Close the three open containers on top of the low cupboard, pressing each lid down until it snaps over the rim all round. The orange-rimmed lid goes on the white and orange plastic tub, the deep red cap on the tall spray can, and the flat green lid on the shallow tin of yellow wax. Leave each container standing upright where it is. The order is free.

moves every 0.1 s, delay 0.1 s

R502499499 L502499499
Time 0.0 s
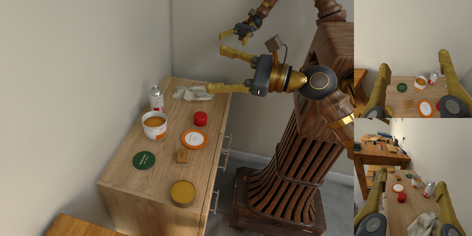C541 R556598486434507425425502566100e639531523 L518567370410507543537459584100e613602296

L502498499
L502498501503501498500
L501499505508503495500
L499499510514505492500
L498499515521507488500
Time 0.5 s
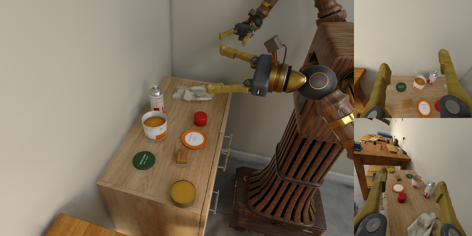C541 R556598486434507425425503566100e639531523 L518567370411508544536456582100e613602296

L497499521528509483500
L496497526535510478500
L495495530541511473500
L493491534547512468500
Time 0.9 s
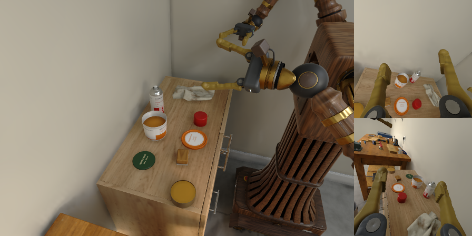C541 R556598486434507425425502566100e639530523 L516567377417510555532429562100e610598297

L491488538553513463500e471462512
L488484539559513458500e465469515
L485481540565513453500e460474520
L480479540571513448500e453482525
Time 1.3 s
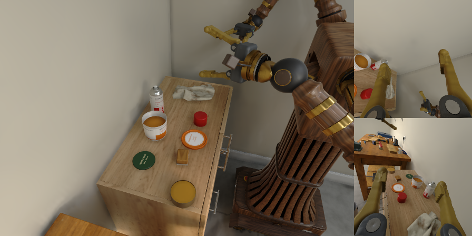C541 R556598486434507425425503566100e639531523 L513564389429507571500400510100e605589299

L472479537576513442500e449488529
L463482530578512439500e447494533
L454489520580510437500
L444501509583508435500
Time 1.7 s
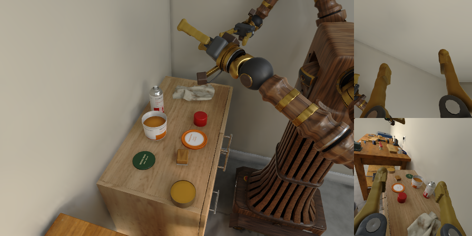C541 R556598486434507425425503566100e639530523 L504557401440487579439444444100e593585306

L436518499585505433500
L430538490586503433500
Re486509502 L429560483586499435500e456540543
L434581478585495437500e460546544
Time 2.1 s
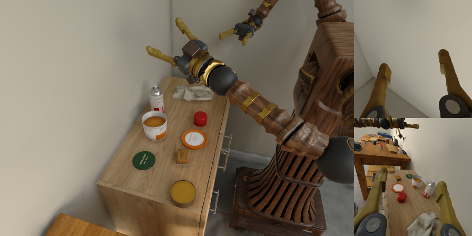C541 R556598486434507425425503566100e639531523 L483561403427472563435558451100e580589316

L443602476583490440500e467550543
L455617475579485443500e474549541
L469627477573480446500e480550540
L485630480566477450500e485548538
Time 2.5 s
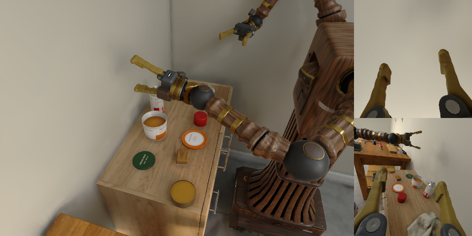C541 R556598486434507425425503566100e639531524 L461592397407489534500595531100e572603326

L499628485558476454500e489545536
L511619489550475459500e493540533
L518606492542476465500e495535531
L522589495534478470500e496530528
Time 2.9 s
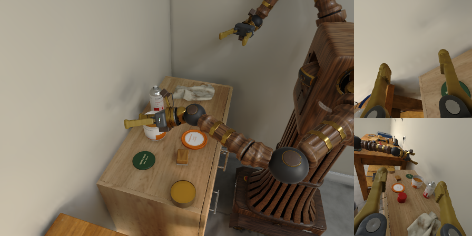C541 R556598486434507425425503566100e639531524 L457634391405529514526542587100e571618333

L522570497526482476500
L519549499518487483500
L513529499510492490500
hold
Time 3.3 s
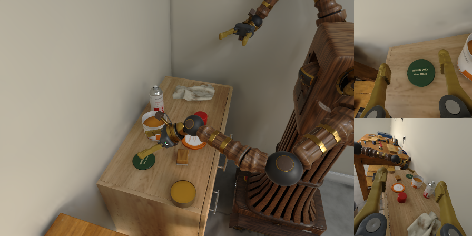C541 R556598486434507425425503566100e639531524 L464661390416554508512504599100e572626337

hold
hold
L502499500
hold
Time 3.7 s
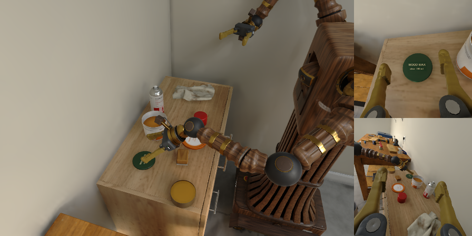C541 R556598486434507425425502566100e639531524 L465664390418557507509500600100e572627337

hold
hold
L503498499
L504497499
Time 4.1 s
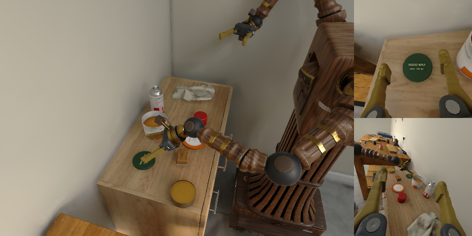C541 R556598486434507425425503566100e639531524 L465665390418557507509500600100e572627338

hold
hold
hold
L497512500
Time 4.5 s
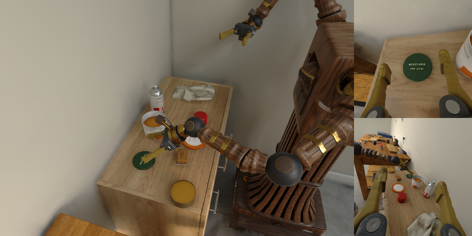C541 R556598486434507425425503566100e639531524 L465664390418557507509500600100e572627337

L491526500501500499500
L487539501
L487541500
L492533500
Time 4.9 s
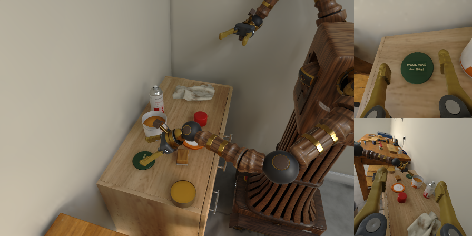C541 R556598486434507425425503566100e639531524 L462671390419558508509500600100e571629341

L497523500
L501512500
hold
hold
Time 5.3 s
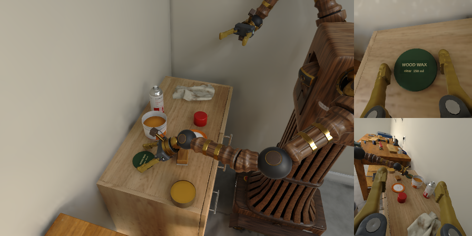C541 R556598486434507425425503566100e639531524 L459680390419558508509500600100e570632346

hold
L503500499500500500481
hold
hold
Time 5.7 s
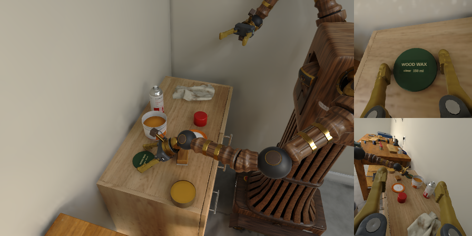C541 R556598486434507425425502566100e639531524 L459681390419558508509500600100e570632346

hold
hold
L503501500
hold
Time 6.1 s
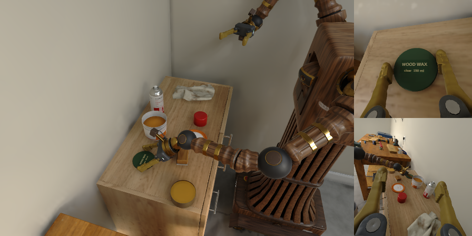C541 R557598486434507425425502566100e639531524 L459680390418557507509500600091e571632346

hold
hold
hold
L504488499
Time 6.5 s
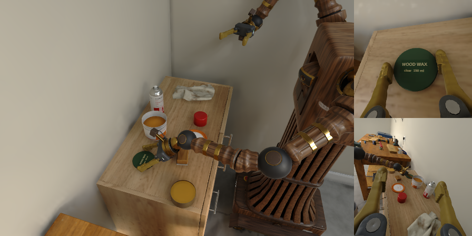C541 R557598486434507425425502566100e639531524 L459680390418557507509500600090e571632346

L506476496e495494505
L517468485501498500500
L530471472500496500500
L541479461500494500500
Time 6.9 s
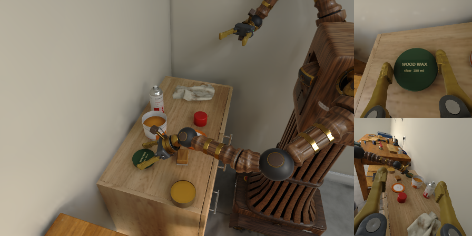C541 R556598486434507425425503566100e639531524 L461675389419558507509500600090e571630343

L544485458500493500500
L540489462500494500500
L532492469500495500500e512489478
L521495480
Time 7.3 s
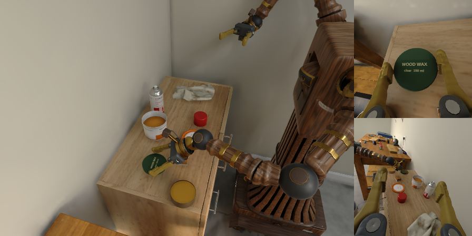C541 R556598486434507425425503566100e639531524 L473669376418557502502500600090e580627326

hold
hold
hold
hold
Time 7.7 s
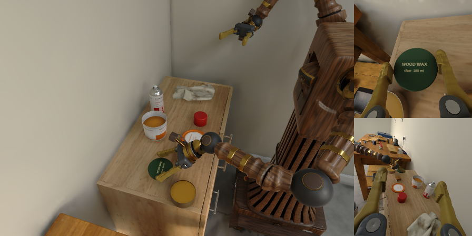C541 R556598486434507425425503566100e639531524 L478668371418558500499500600090e583623321

L513500489
L524500477
L538500463
L546500456
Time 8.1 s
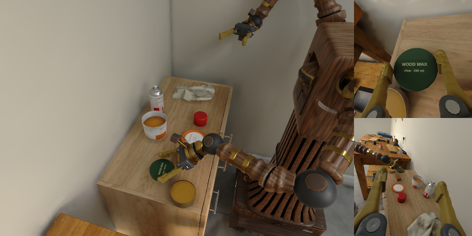C541 R556598486434507425425503566100e639531524 L481668368418557499499500600090e585622318

L548501455
L543503460
L530506472
L516510485
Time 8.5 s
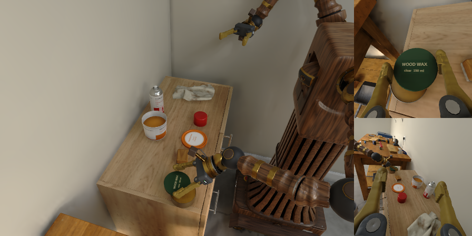C541 R556598486434507425425503566100e639531524 L495668354418557500500500600090e597612305

L507511495500499500500
L503511499
L502510499
L502510499
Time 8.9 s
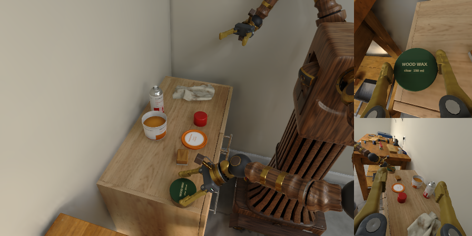C541 R556598486434507425425503566100e639531524 L498672350418558499499500600090e599610303

L502509499
L502512499
L502515499
L502518499
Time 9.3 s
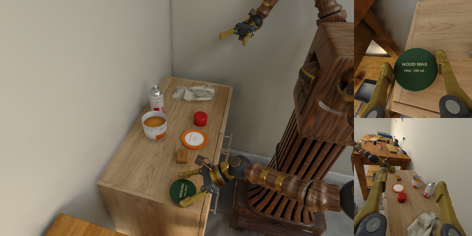C541 R557598486434507425425502566100e639531524 L498673350418557499499500600090e599611304

hold
hold
L502518498
hold
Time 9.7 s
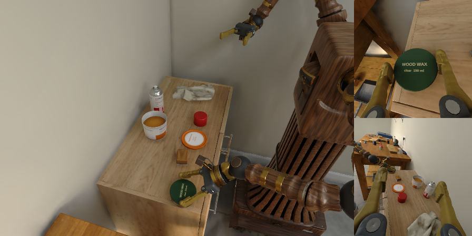C541 R557598487434507425425502566100e639531524 L498673350417555499499500600090e599611304

hold
L502510498
L502503499500500497510
L503501499
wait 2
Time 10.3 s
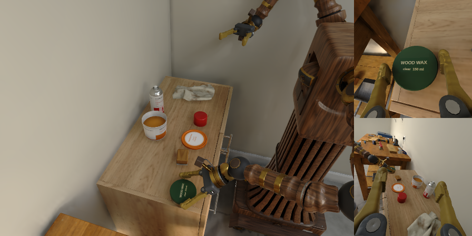C541 R556598486434507425425503566100e639531524 L498675350418558499499500600100e599611304

hold
hold
hold
hold
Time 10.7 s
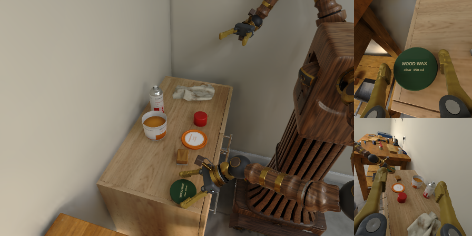C541 R556598486434507425425503566100e639531524 L498674350418558499499500600100e599611304

L507488499
L511478503500501499500
L518474520499504496500
L522480540498509492500e488507508
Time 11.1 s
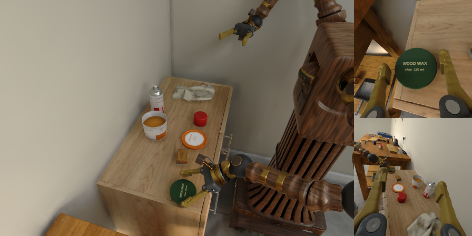C541 R556598486434507425425503566100e639531524 L499671350418558499499500600100e600608303

L524488557498513488500e481518514
L524493565497515486500
L524496568497516485500
L524497569497516486500
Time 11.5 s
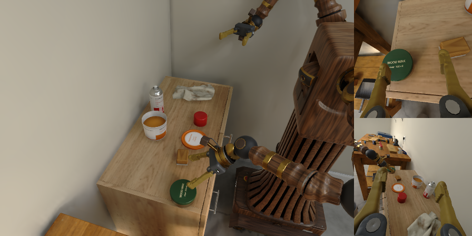C541 R556598486434507425425503566100e639531524 L507665366426567507511502599100e597609304

L524497569497516486500
L525497569497516485500e459527540
L525496569497516485500e458526545
L524496567497516485500e459523548
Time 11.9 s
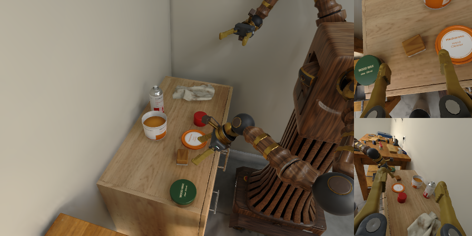C541 R556598486434507425425503566100e639531524 L515664389440578516530503595100e588615313

L521496558498514487500e463517547
L517497546498511490500e470513541
L512498528499507494500
hold
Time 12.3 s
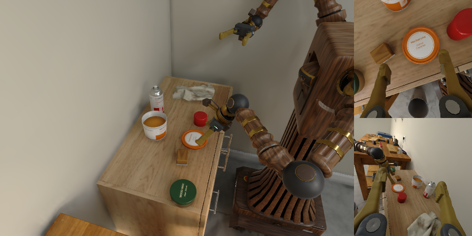C541 R556598486434507425425503566100e639530524 L523663409456587522546501589100e577621326

L503499503
hold
hold
hold
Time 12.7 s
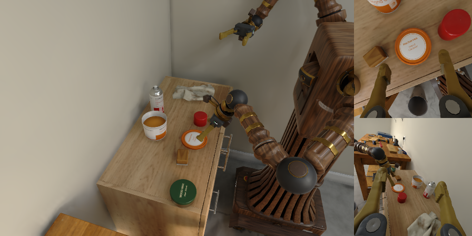C541 R556598486434507425425503566100e639531524 L524663412459588523548500588100e575621328

hold
L502507499498500495500
L502515499495500490500
L503525499492500485500
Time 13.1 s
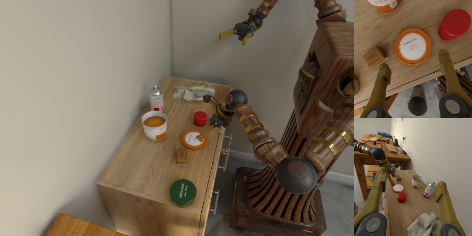C541 R556598486434507425425502566100e639531524 L524664412460589522548500588100e575621328

L503530499490500482500
L504534499489500480500
L503533499490500480500
L501529500493500485500
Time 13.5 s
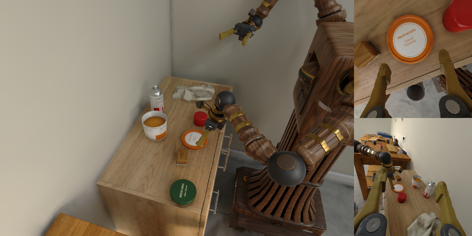C541 R556598486434507425425503566100e639531524 L525673412478597512548500588100e571623336

L499522501496500491500
L496513502e493510524
L495506503
L496503503
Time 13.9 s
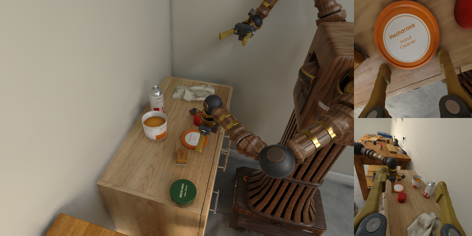C541 R556598486434507425425503566100e639531524 L524682412491600505549500587100e569625343

L499502501
hold
hold
hold
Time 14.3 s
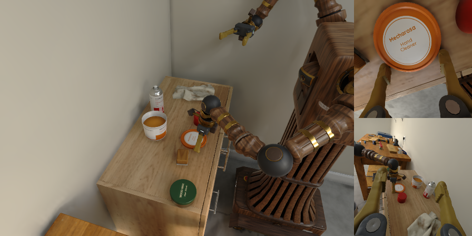C541 R556598486434507425425502566100e639531524 L523683413491599505548500587100e569626344

L501501500500500500490
L501501500500500500490
L501501500500500500490
hold
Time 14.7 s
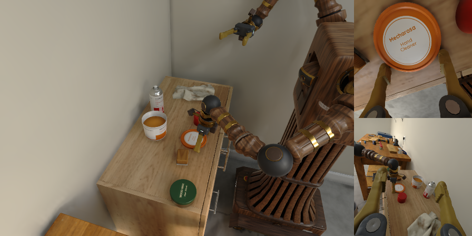C541 R557598486434507425425502566100e639531524 L523683413491600505548500587099e569626344

hold
L502501499
hold
hold
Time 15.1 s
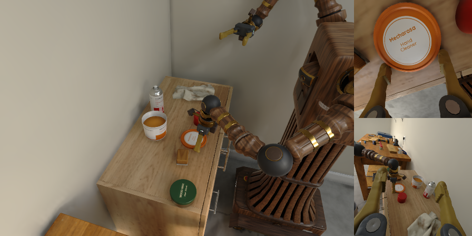C541 R557598486434507425425502566100e639531524 L523683413491600505548500587098e569626344

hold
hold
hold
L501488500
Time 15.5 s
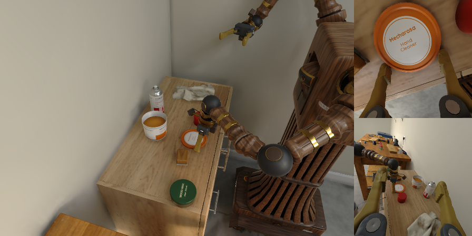C541 R556598486434507425425503566100e639531524 L523683413491599505548500587098e569626344

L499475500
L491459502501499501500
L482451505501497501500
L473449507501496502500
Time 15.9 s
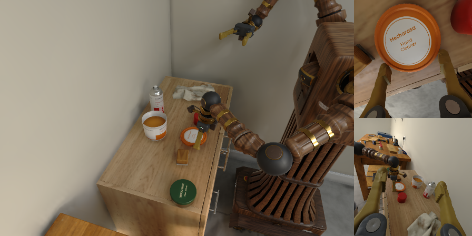C541 R556598486434507425425503566100e639531524 L522677413491599505548500588099e567623344

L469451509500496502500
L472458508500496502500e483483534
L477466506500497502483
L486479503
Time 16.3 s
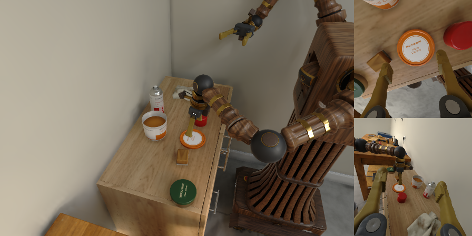C541 R556598486434507425425503566100e639531524 L512661416489599505544500590090e563616350

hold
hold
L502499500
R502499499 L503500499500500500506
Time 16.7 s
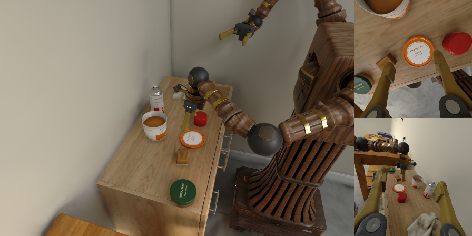C541 R556598486434507425425503566100e639531524 L508655417488599505543501590081e561613353

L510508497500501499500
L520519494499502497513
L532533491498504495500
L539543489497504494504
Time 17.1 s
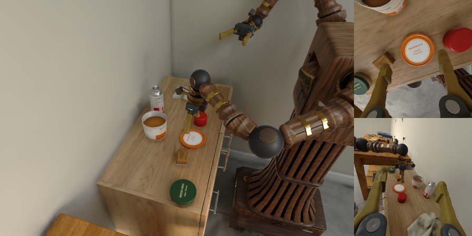C541 R556598486434507425425503566100e639531524 L511659416490599504544500590096e562615352

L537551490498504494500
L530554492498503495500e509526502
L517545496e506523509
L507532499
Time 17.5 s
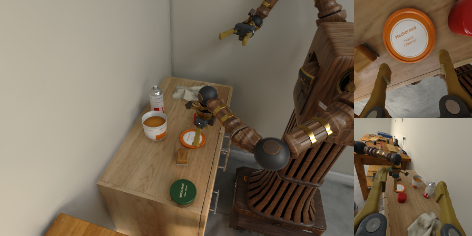C541 R556598486434507425425502566100e639531524 L522676413496600502548500588100e566621346

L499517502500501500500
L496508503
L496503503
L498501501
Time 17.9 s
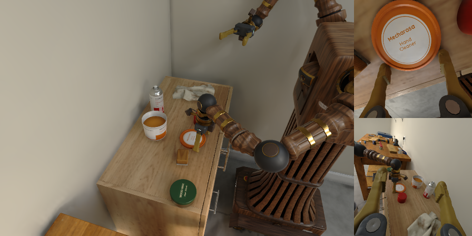C541 R556598486434507425425502566100e639530524 L522683414497600502549500587100e567625347

L500501500
hold
hold
L501500499500499500490
L501500499500499500490
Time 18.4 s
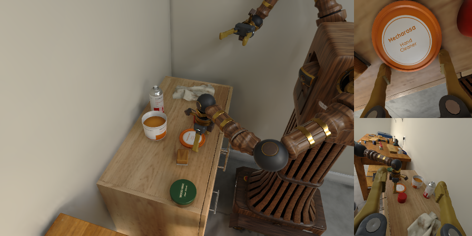C541 R557598486434507425425502566100e639530524 L521683414497600502549500587100e567625348

L502500499500500500490
L502501500500500500500
hold
hold
hold
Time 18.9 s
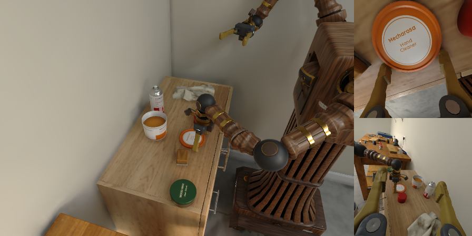C541 R557598486434507425425502566100e639530524 L521683414497600502549500587098e567625348

hold
L502498500
L502494500
L502489500
L501483499
L498478500
L494474501501500501500
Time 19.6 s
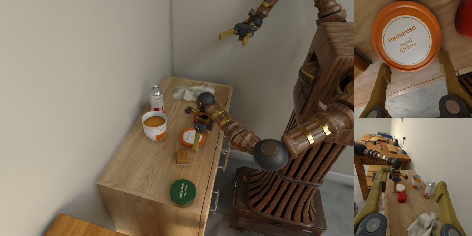C541 R556598486434507425425503566100e639530524 L521680414497600502549500587098e566624348

L490469502
L487466503501500502500
L481460504501500502500
L476457505501500503500e486483527
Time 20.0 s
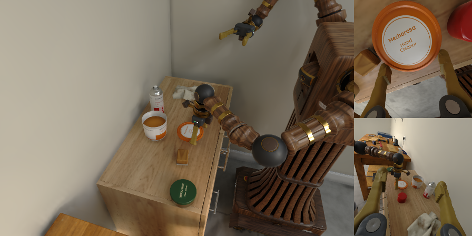C541 R556598486434507425425502566100e639530524 L518671415496600503549500587098e564620349

L476459506501500503500
L480467505501500503500
L489479503
hold
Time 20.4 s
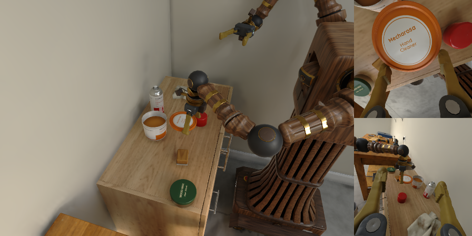C541 R556598486434507425425503566100e639530524 L510658417493600504549500587098e561614353

L500496500
hold
hold
hold
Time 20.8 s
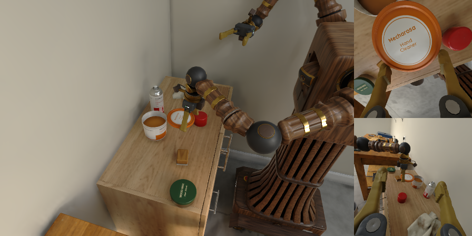C541 R556598486434507425425503566100e639530524 L508656417492600504549500587098e561613354

L489499502501499502500
L475499505502499503500
L458499509503499505500
L450499512504500506500
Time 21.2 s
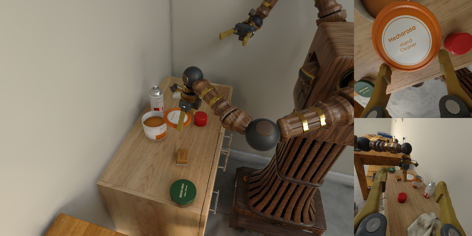C541 R556598486434507425425502566100e639530524 L503656418491599505548500588098e560612356

L447499512504500507500
L451498513504500507500
L464500511503501507500
L480504508
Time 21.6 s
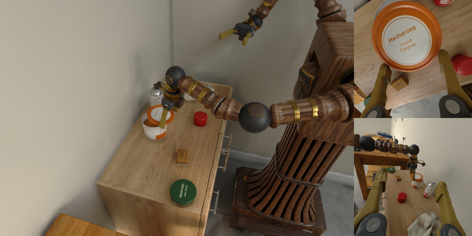C541 R556598486434507425425502566100e639530524 L485656423485598510548498588098e557607370

L495508503
L502509501
L505509501
L507507504
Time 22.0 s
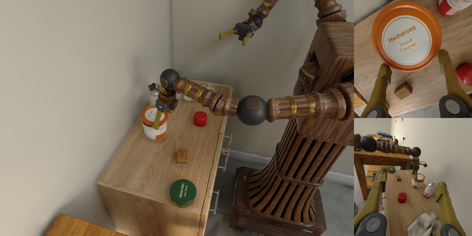C541 R556598486434507425425502566100e639530524 L480659424482598510548499588098e557606376

L508505504
L508505504
hold
L508500504500502501510
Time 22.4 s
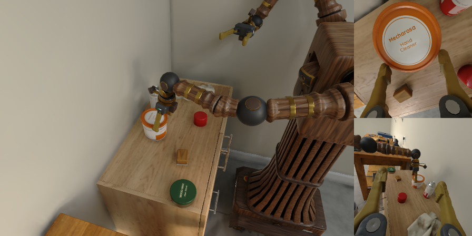C541 R557598486434507425425502566100e639530524 L480662424482598510548499588098e557607377

L509499504
hold
L510496505501502501500
hold
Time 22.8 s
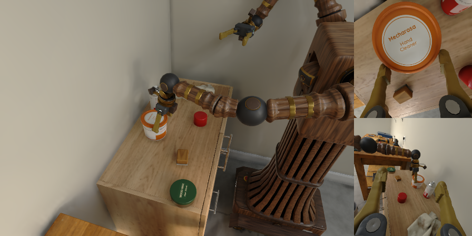C541 R556598486434507425425503566100e639530524 L480663424482598510548500588100e557608378

hold
L508495504
hold
hold
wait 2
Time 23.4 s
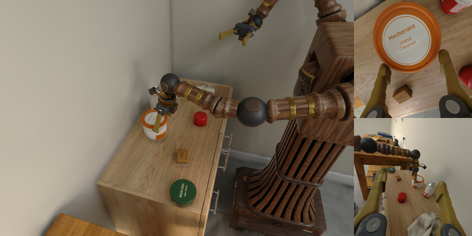C541 R556598486434507425425503566100e639530524 L480663424482598510548500588100e557608377

L509490504
L509484503
L510479502
L508478504501502502480
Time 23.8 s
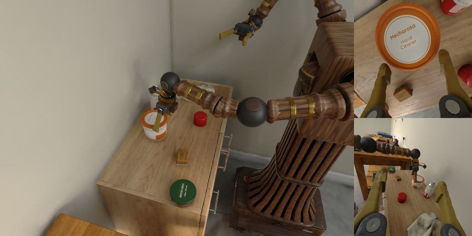C541 R556598486434507425425503566100e639530524 L480661424482598510548500588100e557608376

L497483509504501508500
L485489515507501514461
L475495519510501519500
L474498518510501520500
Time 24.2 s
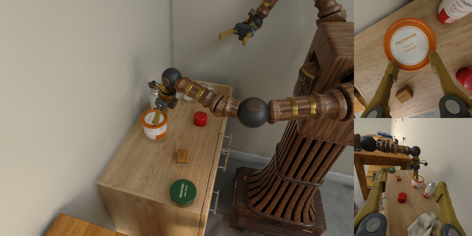C541 R556598486434507425425503566100e639530524 L477656426473595515548500588060e557606374

L482502513508501515500
L493506506505500509500
L502509502
L506509500e502508521
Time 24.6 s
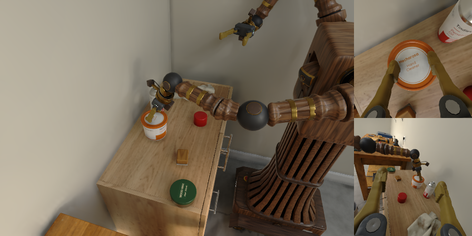C541 R556598486434507425425503566100e639530524 L470658431459588523549500587060e558609374

L508511501
L510515501
L511518502
L512521502
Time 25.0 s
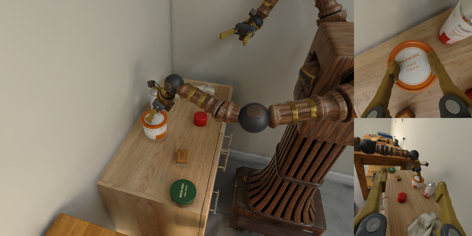C541 R557598486434507425425502566100e639531524 L470658431457587523548500588060e558611373

L512521502499501498500
hold
hold
hold
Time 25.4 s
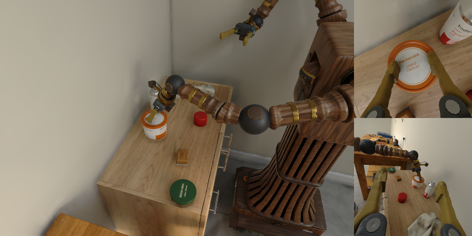C541 R557598486434507425425502566100e639531524 L470658431456587524547500588060e558612372

L509508502499501496504
L508495501
L510485498499501497500
L515477497500501499509
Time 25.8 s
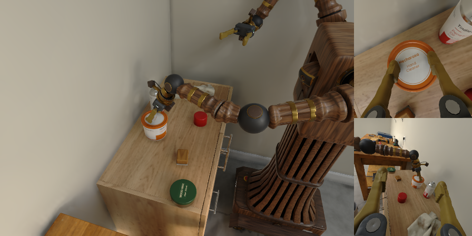C541 R556598486434507425425503566100e639531524 L470658431458588523548500588060e558611373

L526475502502501504500
L538483508504502507511
L547497513505502509500e510522472
L553506514506502511505
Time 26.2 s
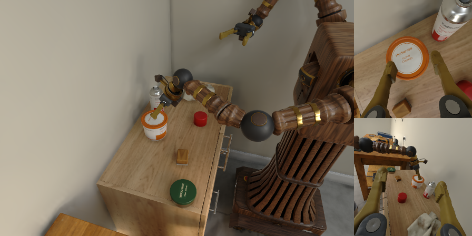C541 R557598486434507425425503566100e639531524 L478651432454585525549500587073e558611364

L558511517507502512500
L560513519508503513505
L560514519508503512500
L560513519508503512507e516530490
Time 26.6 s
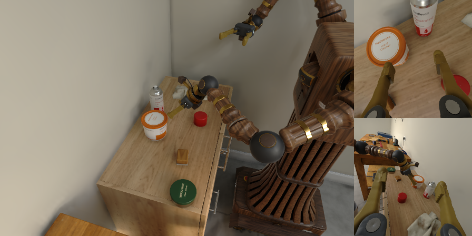C541 R556598486434507425425503566100e639531524 L497655437444576533551500586083e563619351

L560513519507503512500e516532495
L560513519507503513500
L554511517507503512500
L545509515506502510500
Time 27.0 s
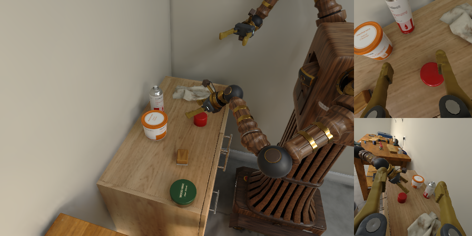C541 R556598486434507425425503566100e639531524 L516659442435564541554500584090e570629345

L530506510
L517503505
hold
hold
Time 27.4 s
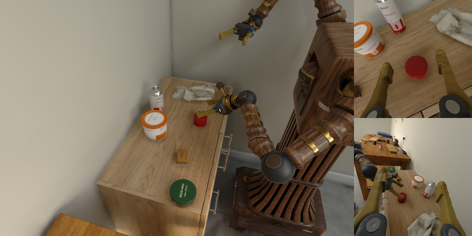C541 R556598486434507425425502566100e640531523 L526661445431557545555500584090e573635345

hold
L498512502
L494524505
L490537507500501500500
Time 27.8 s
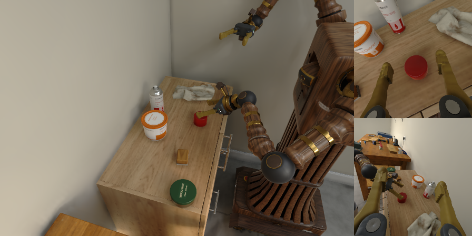C541 R557598486434507425425502566100e640531523 L525663446431557545555500584090e574636345

L489540507
L490534506e504514516
L493524505
L497513503
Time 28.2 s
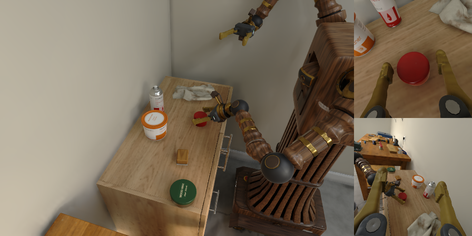C541 R556598486434507425425502566100e640531523 L522675448432557546555500583090e575640348

hold
hold
L502499499500500501470
hold
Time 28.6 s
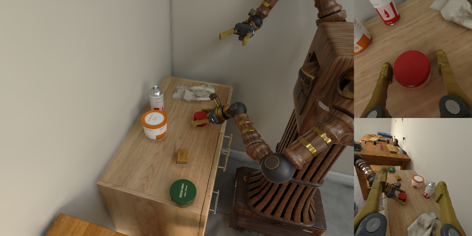C541 R556598486434507425425503566100e639531524 L521678449432557546555500583090e576642349

hold
L501499500
hold
hold
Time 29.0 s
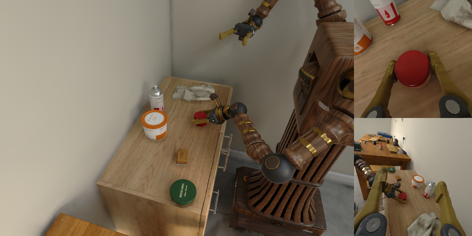C541 R556598486434507425425503566100e639531524 L521678449431557546555500583062e577642349

hold
hold
L501484500
L498469501
L487454504500499500500
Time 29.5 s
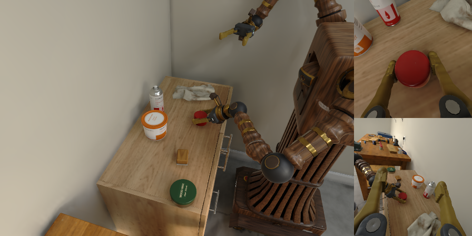C541 R556598486434507425425503566100e639531524 L521676449431557546555500583062e576642349

L476448508500498500500
L465445511500497500500
L460445513500497500500e475473531
L458446513500496500500
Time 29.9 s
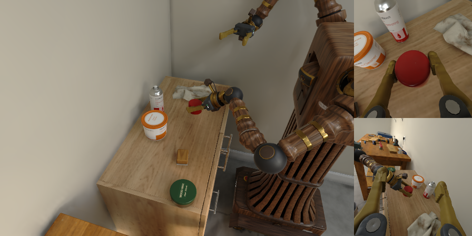C541 R556598486434507425425503566100e639531524 L512659452430557544553500585062e570634352

L460448513500496500500
L465454511
L473463509500498501500
L484476505
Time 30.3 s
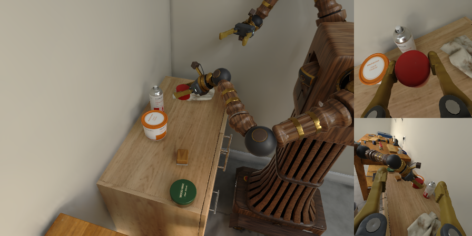C541 R556598486434507425425503566100e639530524 L498642457429557541550500586062e563624361

hold
L499496500
hold
hold
hold
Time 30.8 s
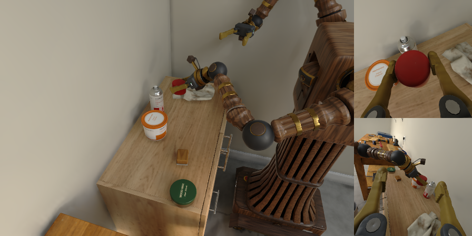C541 R556598486434507425425503566100e639530524 L495638458428556541550500587062e561620364

hold
L489493503
L474487508
L456483514e491483543
L447484518500500499500e492479555
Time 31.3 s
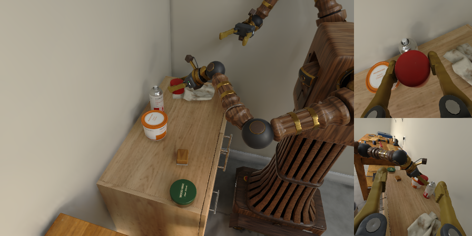C541 R557598486434507425425502566100e639530524 L492637459428556541549500587062e560619366

L445492518
L450502516
L467513510
L485519504
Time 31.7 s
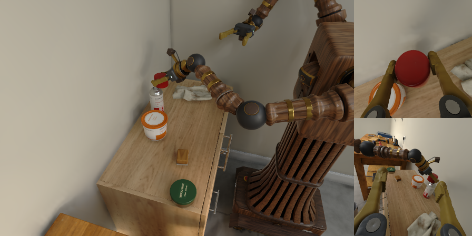C541 R556598486434507425425503566100e639530524 L473634466429557541550500587062e559612381

L498522500
L503521499
L504517499
L505513499
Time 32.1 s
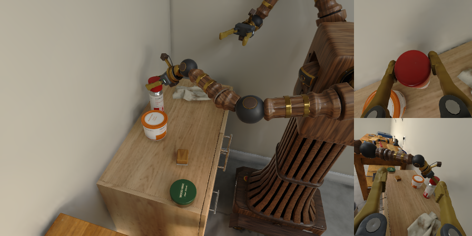C541 R556598486434507425425502566100e639530524 L468641467428557541549500587063e560613386

L505510499
L505510498500500500490
L505510499
L505511499
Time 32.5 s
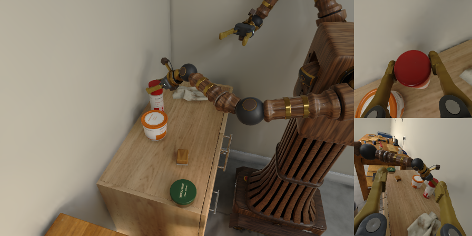C541 R557598486434507425425502566100e639530524 L468645467428556541549500587065e560615386

L505515499
L505517499
L505518499
hold
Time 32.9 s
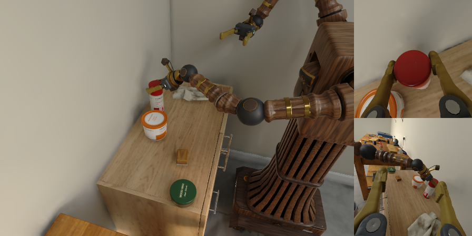C541 R557598486434507425425502566100e639530524 L468645467428555541549500587065e560616386

hold
L505509499
L505502499499500498517
L505501498
L505496499
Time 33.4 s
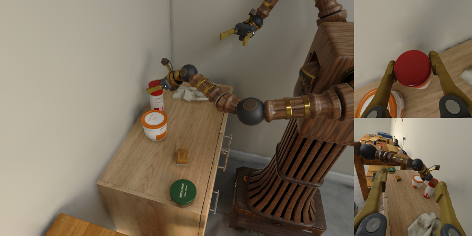C541 R557598486434507425425502566100e639531524 L468646467428557540549500587069e560616386

hold
hold
hold
hold
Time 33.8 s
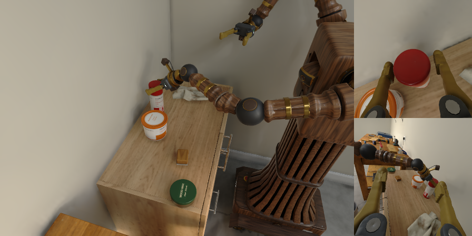C541 R557598486434507425425502566100e639530524 L469646467428557540549500587082e560615385

hold
L509491496
L514483493e500500502
L521473490e499498492
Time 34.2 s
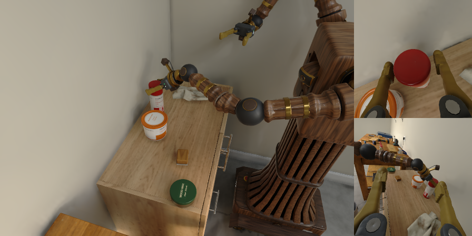C541 R556598486434507425425502566100e639530524 L469645467428557540549500587082e560615385

L526468487500500500512
L532466484
L536468482500500500516
L535474482
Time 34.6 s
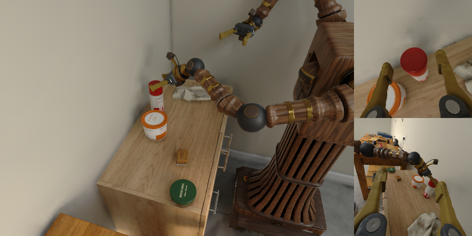C541 R556598486434507425425503566100e639531524 L476636463428557540549500587094e559615376

L529479485
L519487491
hold
hold
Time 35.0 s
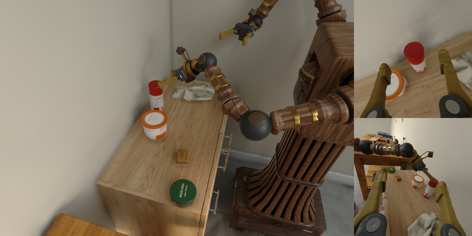C541 R556598486434507425425502566100e639531524 L485628457428557541549500587100e559613367

L503499499
hold
hold
hold
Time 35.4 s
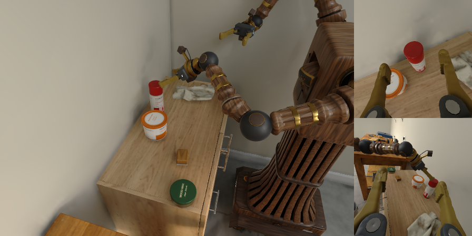C541 R556598486434507425425503566100e639531524 L486628457428557540549500587100e559613367

hold
hold
hold
hold
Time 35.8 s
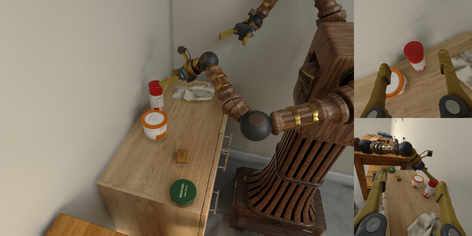C541 R556598486434507425425503566100e639531524 L486628457428557540549500587100e559613367

done
